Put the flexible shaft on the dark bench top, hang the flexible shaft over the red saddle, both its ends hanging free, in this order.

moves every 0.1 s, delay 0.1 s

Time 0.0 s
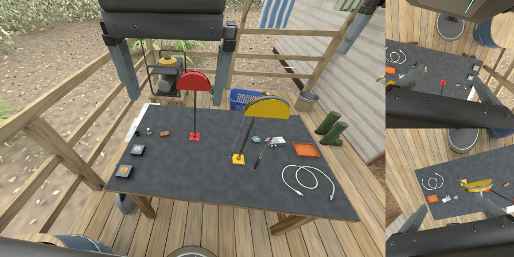C545 R602530344500600500401500511110e579475284 L494531299500600500401500512110e429463278

hold
R500497500e500497500 L500497500
R500490500e500490500 L500490500e500490500
R500482500e501482500 L500482500e500482500
R500476499e503478499 L500476499e500478498
R500474499e505477498 L500474499e501477497
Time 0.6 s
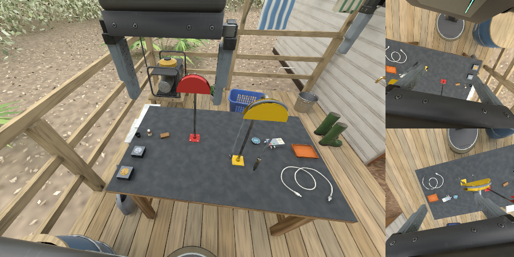C545 R602530344500600500401500512110e580475284 L494530299500600500401500512110e429463277

R500476500e502478499 L500477499e500478499
R500483500e494480503 L500483500e499480504
Re493489503
R499499501
hold
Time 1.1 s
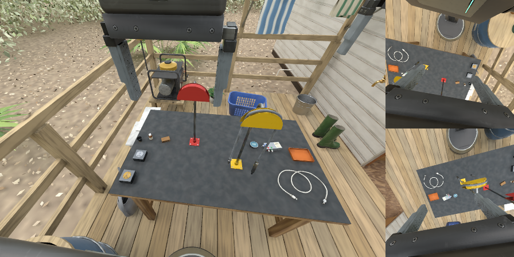C545 R602530344500600500401500511110e579475284 L495531299500600500401500512110e429463278

hold
R501499499
hold
B501500496
B503500486
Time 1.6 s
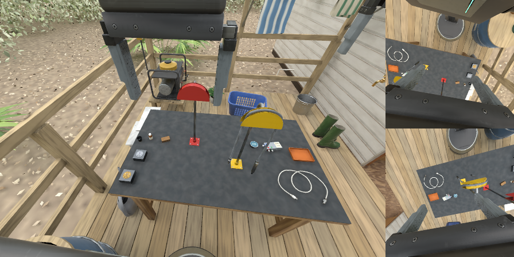C545 R602530344500600500401500512110e580475285 L495531300500600500401500512110e429463278

B506500471
R502501500 B510500456
L504500501 B512499444
R505501500 B514499435
B515499431
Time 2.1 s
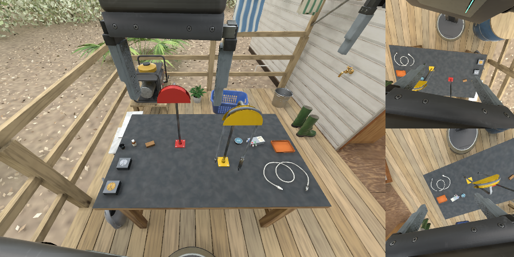C545 R602530344500600500401500512110e578475285 L495531299500600500401500512110e427463275

B515499431
B515499432
B514499439
B512499447
B509500459
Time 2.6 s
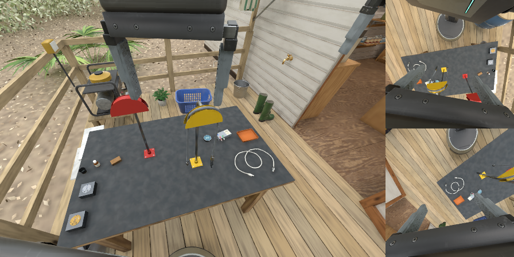C545 R602530344500600500401500512110e579475284 L495531299500600500401500512110e429463278

B506500474
R498499499 B503500488
R496499500 L496499498
hold
hold
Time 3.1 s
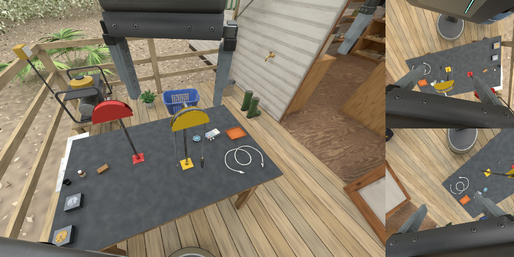C545 R602530344500600500401500512110e580475284 L494530299500600500401500512110e429463278

hold
hold
R502500500
hold
hold
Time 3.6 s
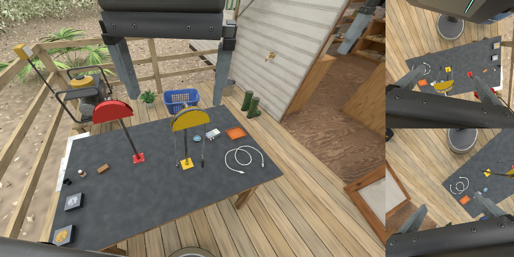C545 R602530344500600500401500512110e579475284 L494530299500600500401500512110e428463278

L499500499
hold
L500501501500499500460
L501503504500496500460
L501506508500492500460
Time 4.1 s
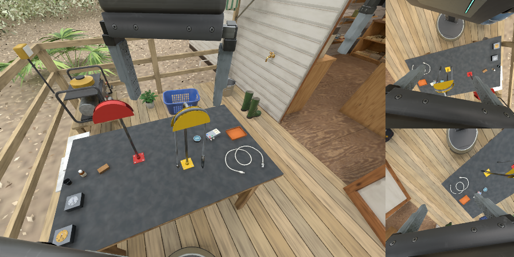C545 R602530344500600500401500512110e580475284 L494531300500600500400500510101e429463279

L501509514500488500460
L501512518500484500460
L501513520500481500460
L502514520500480500464
L502514520500481500500
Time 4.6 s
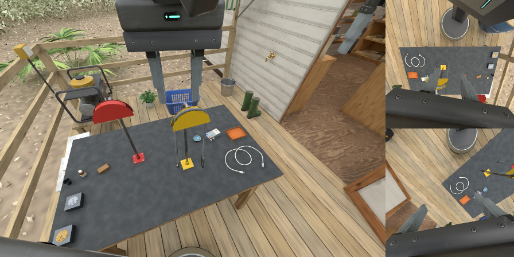C545 R602530344500600500401500512110e580475284 L495537309500600500402500481029e431466286

L502514520500481500500
L502514520501481500500
L501514520501480500500
L501513520500481500500
L501513520500481500500
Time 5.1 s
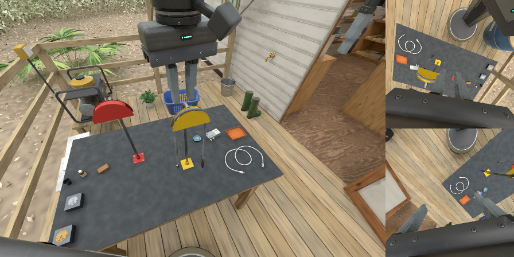C545 R602530344500600500401500512110e580475284 L496544320500600500415500448021e434471295

L502514520500481500500
L502514520501481500500
L502514520501481500500
L501514520500480500500
L501514520500480500500
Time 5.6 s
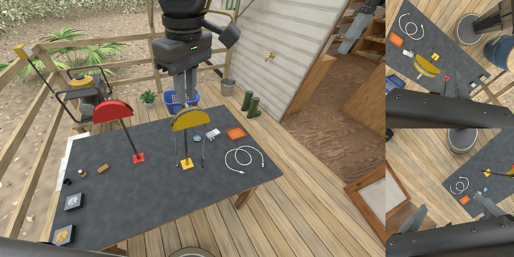C545 R602530344500600500401500512110e580475284 L497552330500600500438500422021e438476303

L501514520500481500500
L502513520501481500500
L502514520501481500500
L502514520500481500500
L501514520500481500500
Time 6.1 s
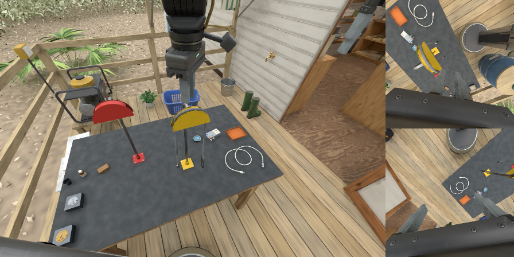C545 R602530344500600500401500512110e580475284 L498559341500600500469500405021e441483311

L501514520501480500500
L502513520501481500500
L502514520500481500500
L502514520500481500500
L502514520501480500500e509508506
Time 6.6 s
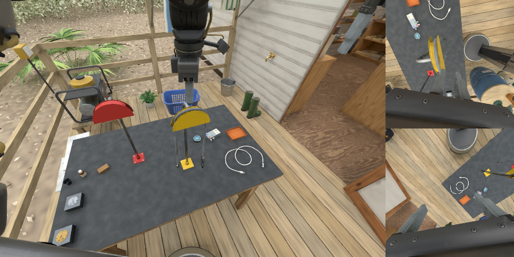C545 R602530344500600500401500512110e580475284 L499566351500600499504499400021e446490317

L501513520501481500500e509506503
L501512519500482500500e510508505
L501511516500484500500
L501508511501489500500
L500505507501494500500
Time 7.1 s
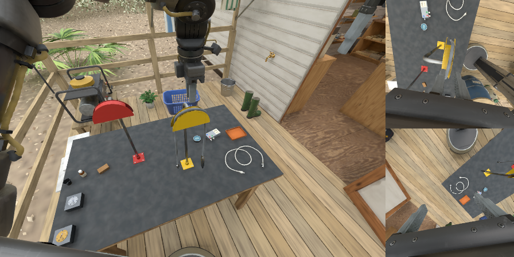C545 R602530344500600500401500511110e579475284 L499573360500600500533500406021e450494320

hold
L500500500500499500500
hold
hold
L499504500
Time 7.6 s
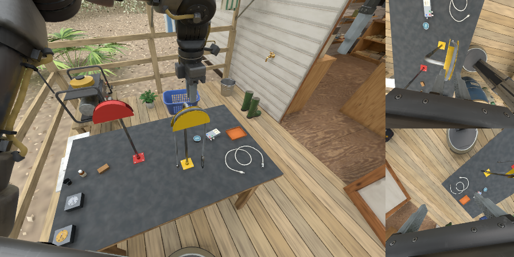C545 R602530344500600500401500512110e580475284 L499573361500600500535500406021e451494320

L499508500
L498514499500501499500
L498518499
L499519499
L500518499
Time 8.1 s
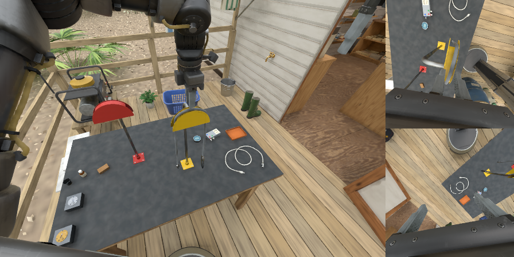C545 R602530344500600500401500512110e580475284 L499580361500600500534500406021e448498323

L500513500
L500508500
L500504500
L500503499
hold
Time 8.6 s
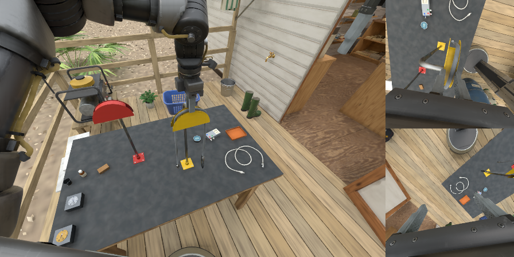C545 R602530344500600500401500512110e580475284 L499584361501600500535500406021e447500325

hold
L500502499500500500479
hold
hold
hold
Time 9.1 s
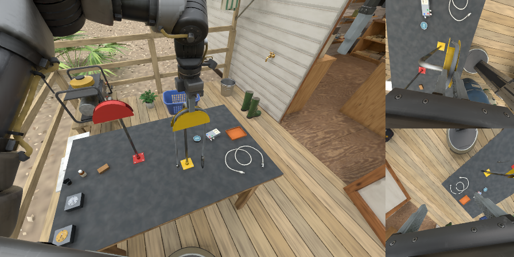C545 R602530344500600500401500512110e580475284 L499584361501600501535500406009e447500325

hold
hold
hold
hold
L500500501
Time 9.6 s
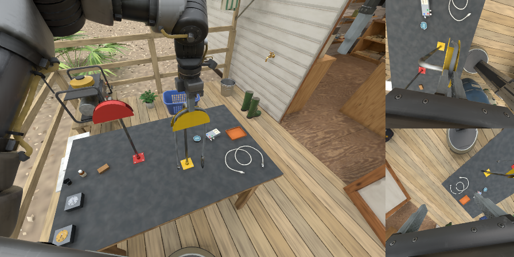C545 R602530344500600500401500512110e580475284 L499584361501600500534500406009e447500325

L501498502
L503494502
L505490502
L508486502
L510483503
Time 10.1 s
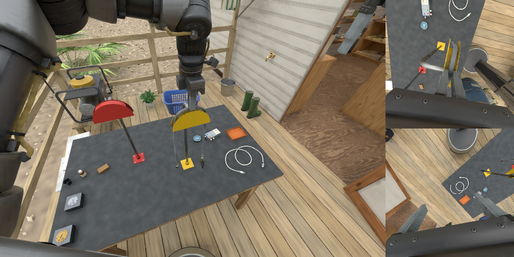C545 R602530344500600500401500512110e580475284 L501581361500600500535500406009e450499323

L511482502500501500500
L512481502500502500500
L513480502501503500500
L512481501501503499500
L511482499500503499500
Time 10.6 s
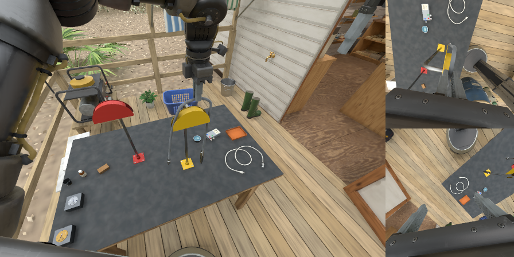C545 R602530344500600500401500512110e580475284 L506572362500600500531500405009e458495319

L508483497500504500500
L504485495500504500500
L501487493500504499500
L495491492500503499500
L490494491500503500500
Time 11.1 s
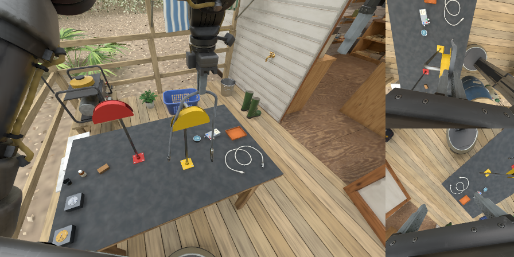C545 R602530344500600500401500512110e579475284 L507565360500600500525500403009e459491315

L484495489
L481498487
L478501486500498499500
L476502486500496499500
L473503487500493500500
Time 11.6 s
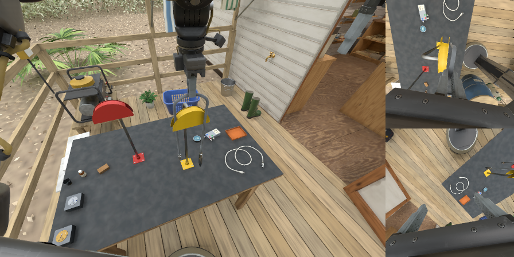C545 R602530344500600500401500512110e580475284 L497565353501600501526500403009e445488316

L472505486499491500500
L472506486499489500500
L472507486500487500500
L473508486500485500500e470499497
L475509486500484500500e474497493
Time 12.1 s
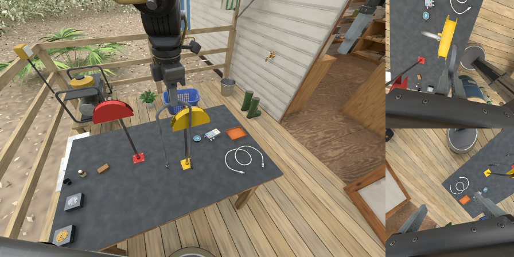C545 R602530344500600500401500512110e580475284 L483569346501600500546500411009e427489316

L477510486500483500500e476500495
L479511486500482500500e476505499
L481511487499482500500e478506501
L482511489499484500500e480507500
L483509491500486500500
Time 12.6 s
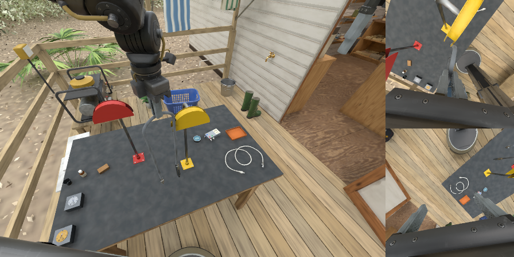C545 R602530344500600500401500511110e580475284 L472575340500600500571500429009e415491315

L485508491500487500500
L488506491500489500500
L490505492500490500500
L492504494500492500500
L493503496500494500500
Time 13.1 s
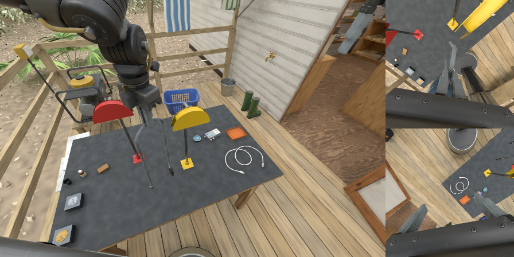C545 R602530344500600500401500512110e580475284 L466579336501600500583500445009e408494315

L495502497500496500500
L497501498500497500500
hold
hold
L500499499
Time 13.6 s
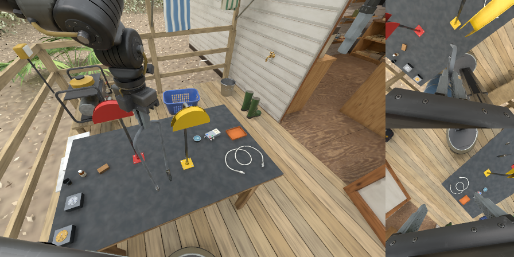C545 R602530344500600500401500512110e580475284 L464580335501600500586500449009e407494315

hold
hold
hold
L499501500500499500500
L499504500500497500500
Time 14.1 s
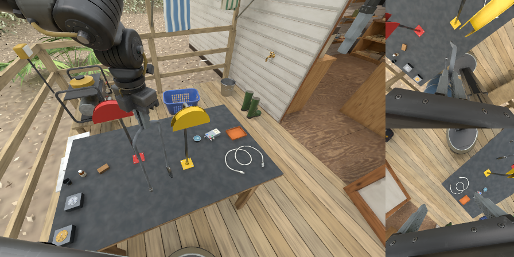C545 R602530344500600500401500512110e580475284 L464580335500600500586500449009e406494315

L498508499500495500500
L496512499500493500500
L495517499500490500500
L494522500501488500500
L492527500501485500500e496515509
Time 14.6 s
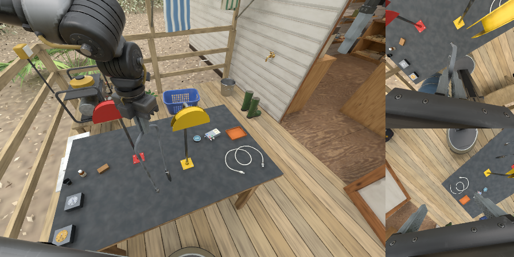C545 R602530344500600500401500512110e580475284 L462588335500600500593500462009e405499318

L490531499500483500500e494518510
L488533498500483500500e492521510
L486535497500484500500e491523509
L483537496500486500500e488525508
L481540494500487500500e486528508
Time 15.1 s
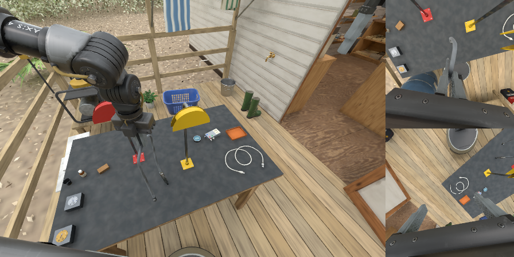C545 R602530344500600500401500512110e580475284 L455606334500600500600500490009e400511323

L478541493500489500500e484530506
L475542491500491500500e481531504
L473542490500493500500e478532501
L471543488500495500500e473540498
L469545488500496500500e469546494
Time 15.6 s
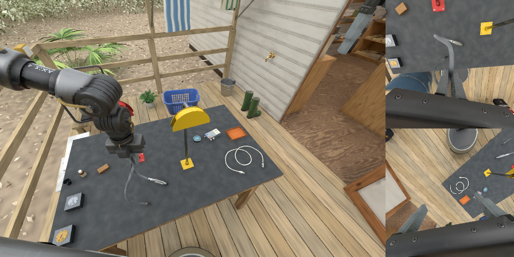C545 R602530344500600500401500511110e580475284 L442628329500600500600500506010e390528325

L469545488501496500500e468546490
L470544489501496500500e469545486
L469545488500496500500e471543483
L469544488500496500500
L469544488501495500500e472535476
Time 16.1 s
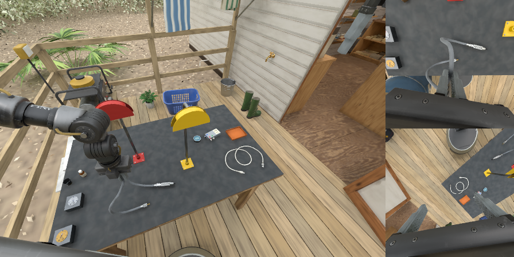C545 R602530344500600500401500511110e580475284 L426652323500600499599500513010e375551317

L469544488501495500500e473535473
L469545488501496500500
L470545488501496500500
L469545488500496500500
L470544489500496499500
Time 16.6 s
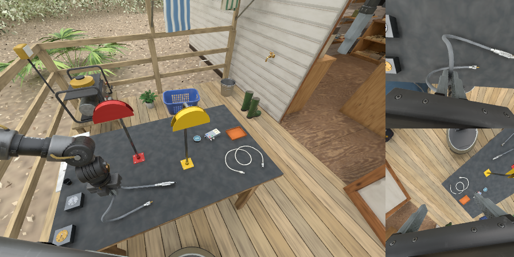C545 R602530344500600500401500511110e580475284 L410675317499600500598501521010e364566305

L471543489501496499500e488524476
L473543490501496500500
L475541491501496500500
L480537493501497499500
L483534494501498499500
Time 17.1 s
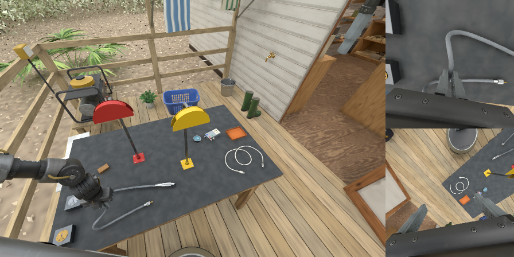C545 R602530344500600500401500511110e580475285 L396696312500600500596501528010e361577297

L488529496
L492525496501499500500
L496519497
L499514498
L501508500
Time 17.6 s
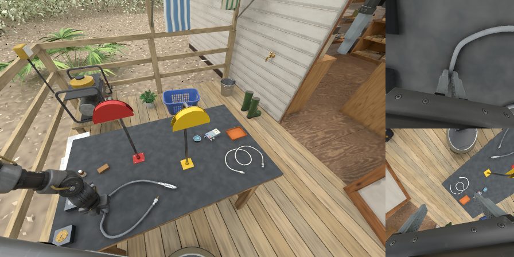C545 R602530344500600500401500511110e580475284 L391707310499600500596500529009e363583295

L501504500
hold
hold
hold
L501500500500500500540
L501500500500500500540
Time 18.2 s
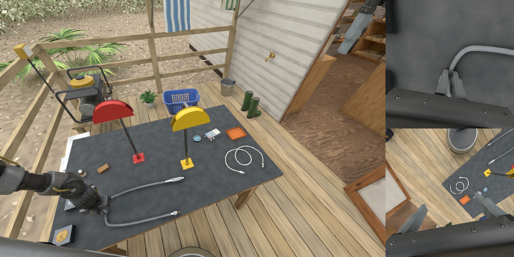C545 R602530344500600500401500512110e580475284 L391708310500600501596500529009e363584295

L501500500500500500540
L500500500500500500532
hold
hold
L500499500
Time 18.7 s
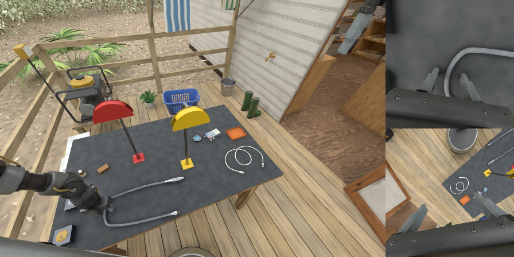C545 R602530344500600500401500512110e580475284 L391708310500600501596500529050e363584295

L500493500
L501485501
L503472501
L504460502
L504454501
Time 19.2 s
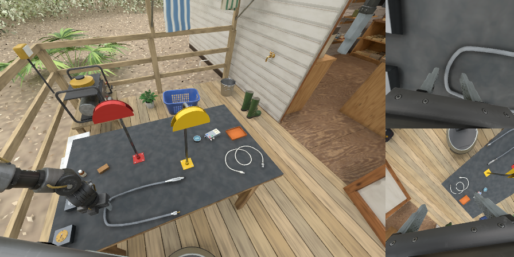C545 R602530344500600500401500512110e580475284 L392697310500600501596500529050e359577293

L504457501e488474492
L503466501e493481495
L503478501e496487498
L501490500e498494499
hold
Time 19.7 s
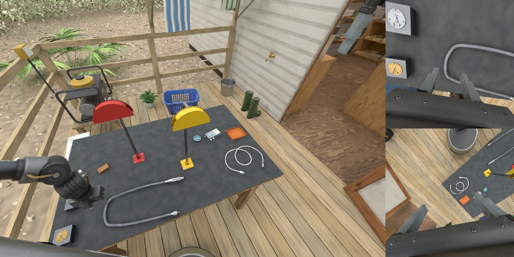C545 R602530344500600500401500511110e580475284 L393682311500600501596500529050e355568290

hold
hold
L499507499
L498516498
L496530497500501500500
L494541497500502500500
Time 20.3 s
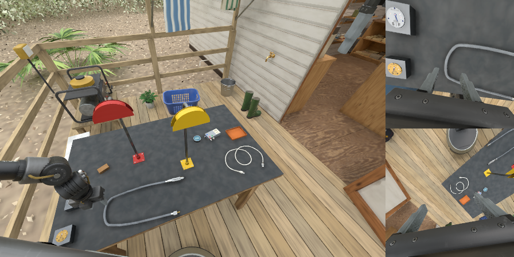C545 R602530344500600500401500512110e580475284 L393687310500600501596500529050e356571291

L493544497500502500500
L494539497500502500500
L496530498
L499521498
L500512499
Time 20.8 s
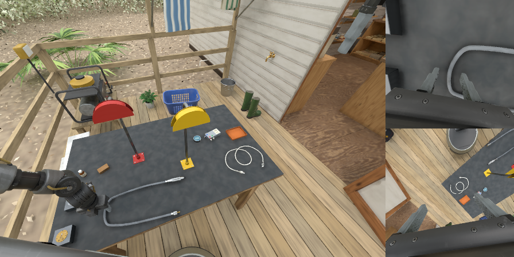C545 R602530344500600500401500512110e580475284 L390706309500600500597500526050e362583294

L500507500
hold
hold
hold
L500500500500500500460
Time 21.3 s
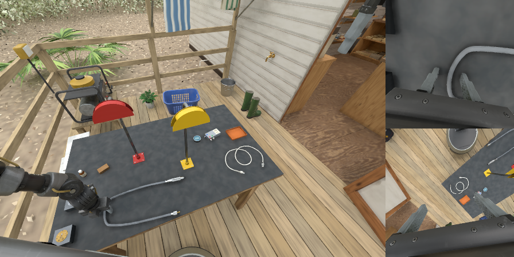C545 R602530344500600500401500512110e580475284 L390709309500600500597500526050e363584295

L500500500500500500460
L500500500500500500460
L500500500500500500461
hold
hold
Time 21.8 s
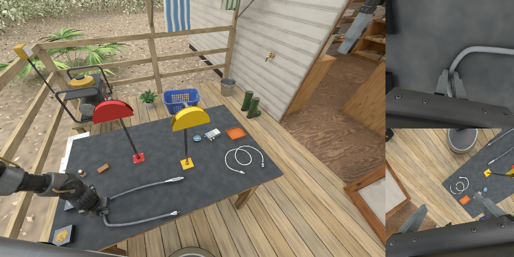C545 R602530344500600500401500511110e580475284 L390709309500600500597500526010e363584295

hold
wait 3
L501497500
L502494501
L505490502500501500500
L507487503
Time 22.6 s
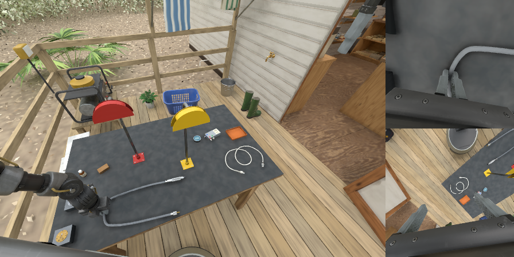C545 R602530344500600500401500512110e580475284 L390708309500600500597500526009e362583295

L510483504500502500500e498488504
L512478506e498486505
L514474507500502500500e497485504
L516470507500502500500e497484504
L518465508500503500500
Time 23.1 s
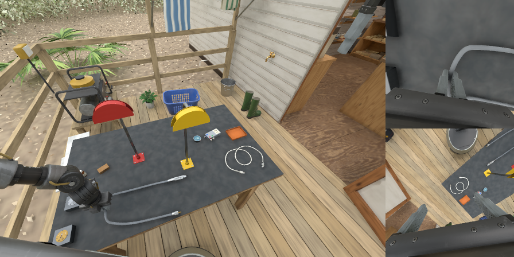C545 R602530344500600500401500511110e580475284 L396697312500600501597500523009e361576296

L520461509499503500500
L523457510499503500500
L525453512500503500500
L525452512500503500500
L526450512499504500500e509476518
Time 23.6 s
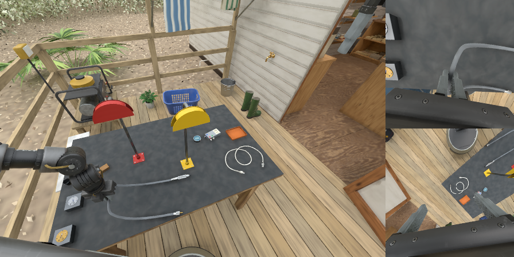C545 R602530344500600500401500512110e580475284 L409672318500600501599500517009e362566301

L526450512499504500500e513474521
L527449513500504500500e515474521
L527449512499504500500e516473521
L527448512499504500500e519470520
L526449512499503500500e521464520
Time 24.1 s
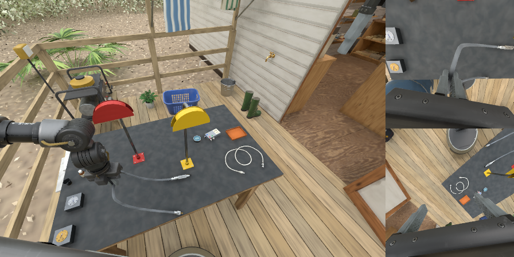C545 R602530344500600500401500511110e580475284 L421648323500600501599499510009e368552311

L526449513500503501500e524457520
L525450512500505501500e524452516
L524450512500506500500e523452510
L521453512499506500500e519457505
L519453513499508500500e519455501
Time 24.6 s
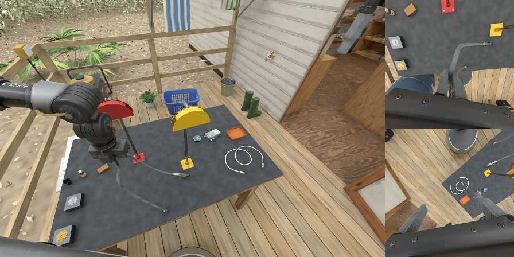C545 R602530344500600500401500512110e580475284 L434622330500600501600500502009e379529318

L515455513500509500500e517459497
L513456514500510500500e513466495
L511457514500512500500e512469493
L509458514500513500500e513466490
L506460515500515500500e511468489
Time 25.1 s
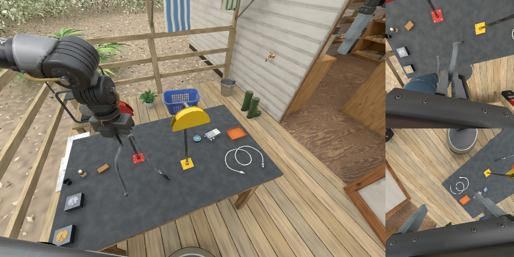C545 R602530344500600500401500511110e580475284 L441600337500600500599500483009e387510315

L504461515500516500500e509474490
L501463515500517500500e509476489
L499465515500517500500e511473487
L498467514500517500500e511475488
L498470513500516500500e510480490
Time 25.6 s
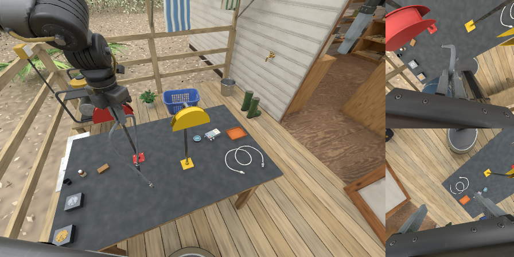C545 R602530344500600500401500512110e580475284 L442581345500600500589500455009e393497309

L498474511501514500500
L498477510501513500500
L499480509500511500500
L499482508500509500500
L499486506500507500500
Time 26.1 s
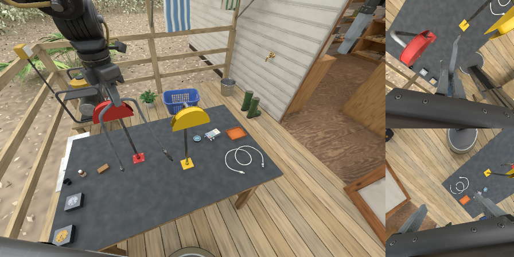C545 R602530344500600500401500512110e580475284 L441568351500600500575500434009e397491306

L499488504500506500500
L499492503500504500500
L500494502501503500500
hold
hold
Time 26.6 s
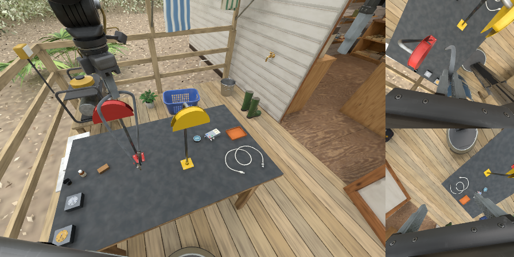C545 R602530344500600500401500512110e580475284 L440564353500600500571500429009e398489305

L500499499
hold
hold
hold
hold
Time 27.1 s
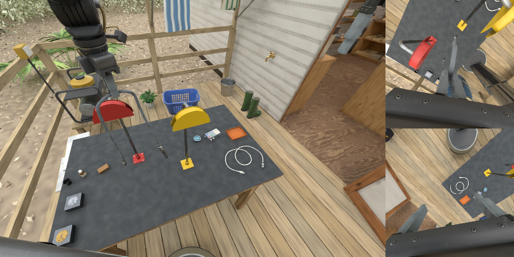C545 R602530344500600500401500512110e580475284 L440564353501600501570500429009e398489305

hold
hold
hold
hold
hold
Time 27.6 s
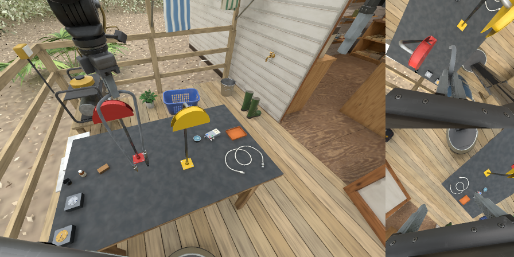C545 R602530344500600500401500512110e580475284 L440564352500600501571500429009e398489305

hold
hold
hold
hold
hold
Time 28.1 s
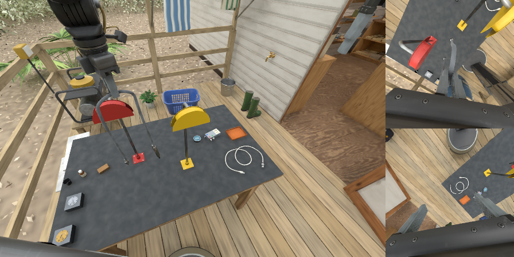C545 R602530344500600500401500512110e580475284 L440564353500600501570500429009e398489305

hold
hold
hold
hold
hold
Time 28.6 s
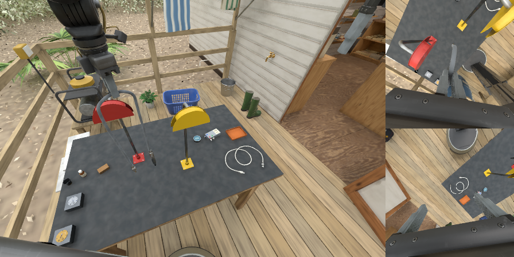C545 R602530344500600500401500512110e580475284 L440564352500600501571500429009e398489305

hold
hold
hold
hold
hold
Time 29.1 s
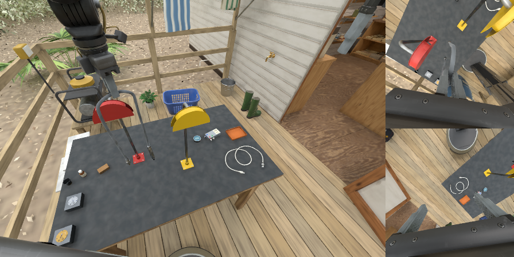C545 R602530344500600500401500512110e580475284 L440564353500600501570500429009e398489305

hold
hold
hold
hold
hold
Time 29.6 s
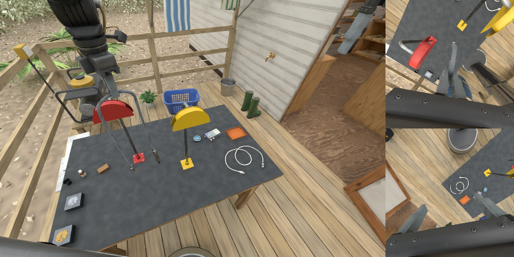C545 R602530344500600500401500512110e580475284 L440564353501600501570500429009e398489305

hold
hold
hold
hold
L500498501
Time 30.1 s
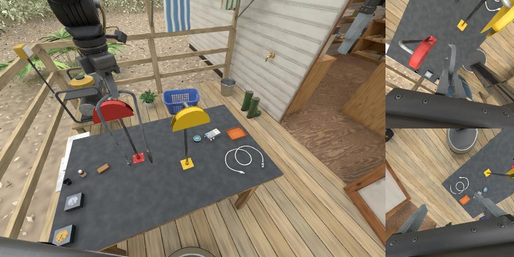C545 R602530344500600500401500512110e580475284 L440564353500600501571500429009e398489305

L499499503
L498499505
L497499507
L496499509
L496499512
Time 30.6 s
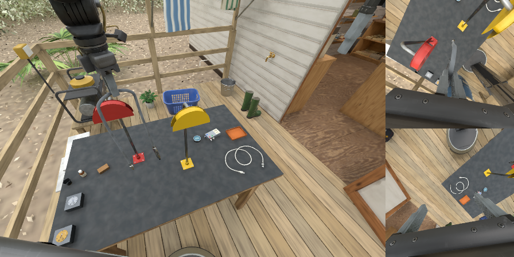C545 R602530344500600500401500512110e580475284 L439564355501600500570500429009e399489306

L495499513
L495499514
L494499515
L494499515500499500500
L492499513
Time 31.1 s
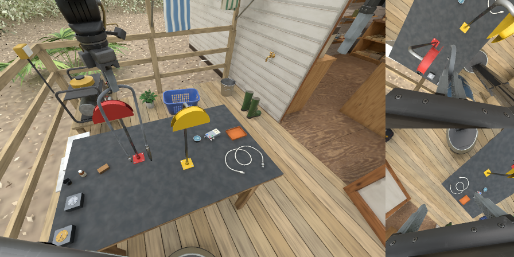C545 R602530344500600500401500512110e580475284 L436564362501600500571500429009e403490309

L489499512
L487499509
L485499506
L484498503
L482498500
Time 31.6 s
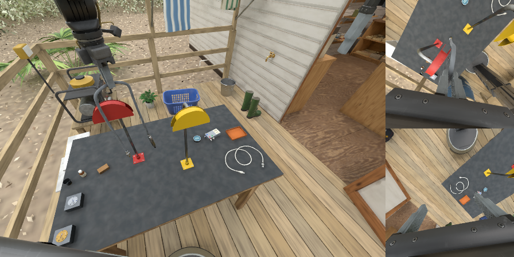C545 R602530344500600500401500511110e580475284 L430564368501600500571500430009e403491310

L480499496
L479499494500501501500
L479499493500502501500e488497490
L479498493500503500500e488497490
L480498494500505500500e488499491
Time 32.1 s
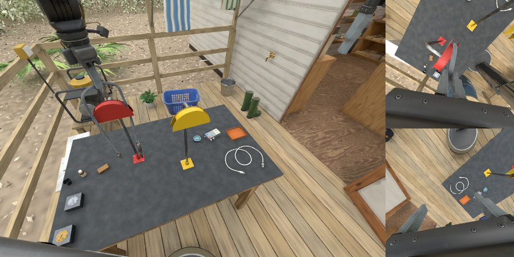C545 R602530344500600500401500511110e580475284 L418564365500600500569500428009e396491306

L480498495500507500500e490500492
L482499496500508500500e492499493
L484499498500509500500
L487499500500510501500
L490499501500511501500
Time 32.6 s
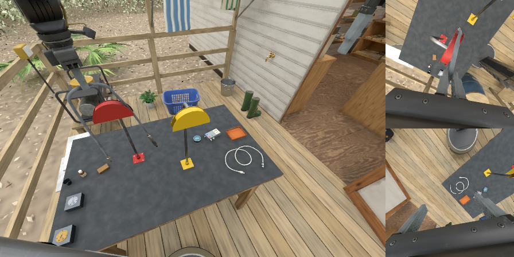C545 R602530344500600500401500512110e580475284 L410564364501600500559500419009e393491303

L494500502500510501500
L498502503500510500500
L502504504500510500500
L504506505500509500500
L506508506500508500500
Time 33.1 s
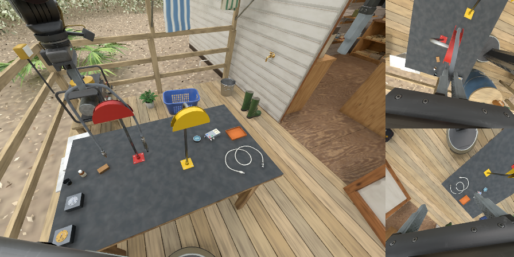C545 R602530344500600500401500512110e580475284 L409566366500600500543500410009e394491305

L508510506500506500500
L509511506500504501500
L510512505500503501500
L510513503
L510514502
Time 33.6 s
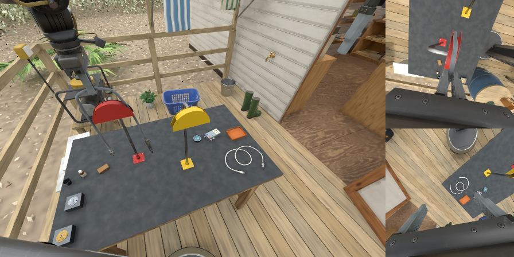C545 R602530344500600500401500512110e580475284 L413572369500600500535500406009e396494309

L509515502
L508515503
L506512502e497511507
L505511502e496512506
L504509501
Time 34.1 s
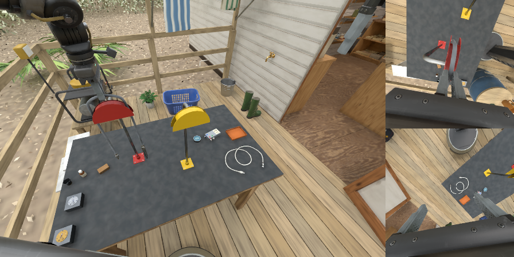C545 R602530344500600500401500511110e580475284 L417579370500600500535500406009e395499313

L503507500
L502505499
L501504499
L500502500
L500501500
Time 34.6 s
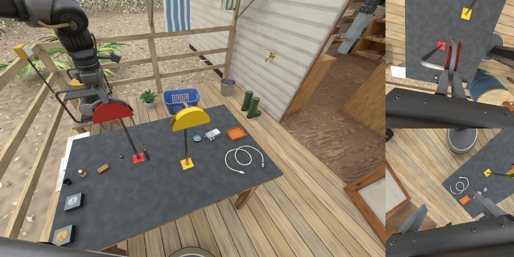C545 R602530344500600500401500512110e580475284 L419583371500600500535500406009e395501314

hold
hold
L500499499
hold
hold
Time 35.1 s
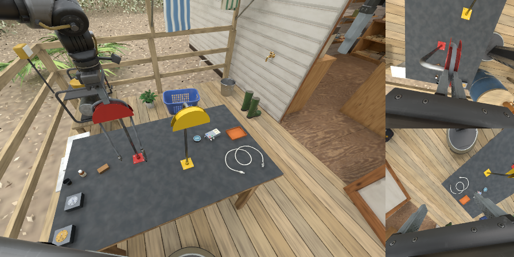C545 R602530344500600500401500512110e580475284 L419583371500600500535500406009e395501314

hold
hold
hold
L500499499500500499536
hold
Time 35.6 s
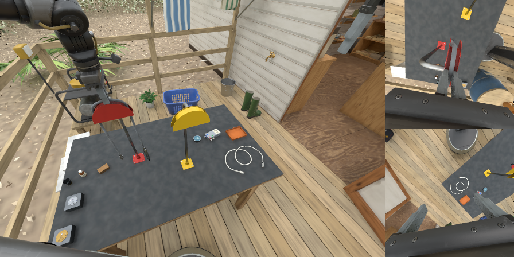C545 R602530344500600500401500512110e580475284 L419583371500600500535500406009e395501314

L500499499500500500500
L500500500
hold
hold
L500498500
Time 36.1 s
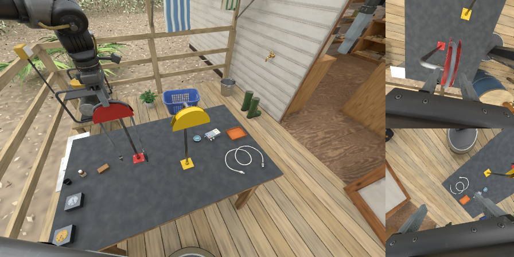C545 R602530344500600500401500512110e580475284 L419583371500600500535500406045e395501314

L499493499
L500485498
L502476494
L505470487
L509468476
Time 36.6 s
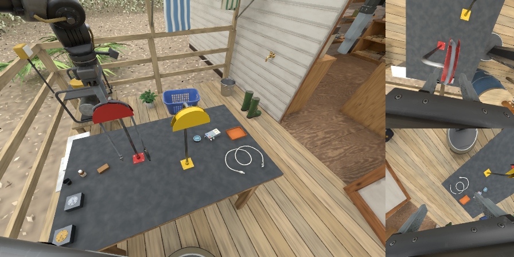C545 R602530344500600500401500512110e580475284 L419576369500600500535500406045e395497310

L513470466
L516474457
L516478453
L515482456e490484473
L513485463e496481474
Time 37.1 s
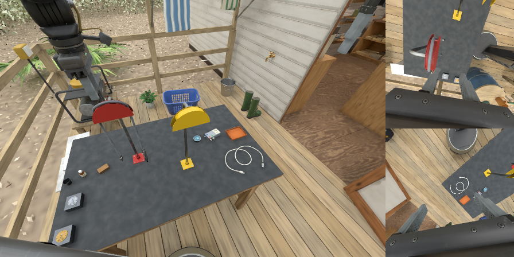C545 R602530344500600500401500512110e580475284 L426562350500600501535501406045e389488298

L510490475e499486482
L507494485
L503498494
hold
hold
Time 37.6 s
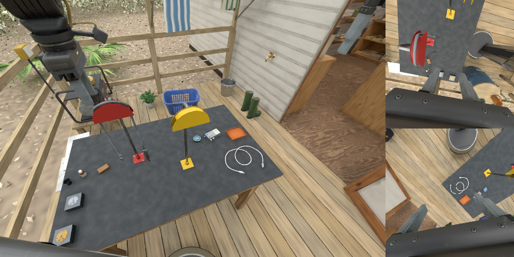C545 R602530344500600500401500511110e580475285 L430559341500600500535500406045e388485292

hold
hold
hold
L501499499
L501499499
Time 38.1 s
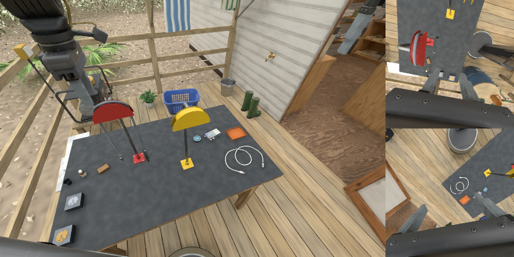C545 R602530344500600500401500512110e580475285 L430559341500600500535500406045e389485292

hold
hold
hold
hold
hold
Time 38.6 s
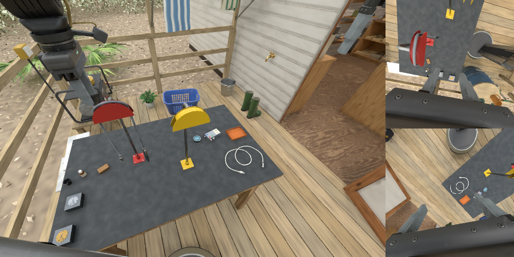C545 R602530344500600500401500511110e580475284 L430559340500600500535500406045e389485292

hold
hold
hold
hold
hold
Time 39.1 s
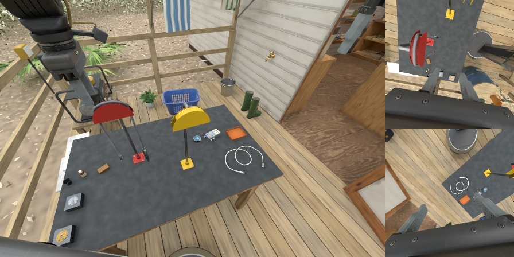C545 R602530344500600500401500511110e580475284 L430559340500600500535500406045e389485292

done
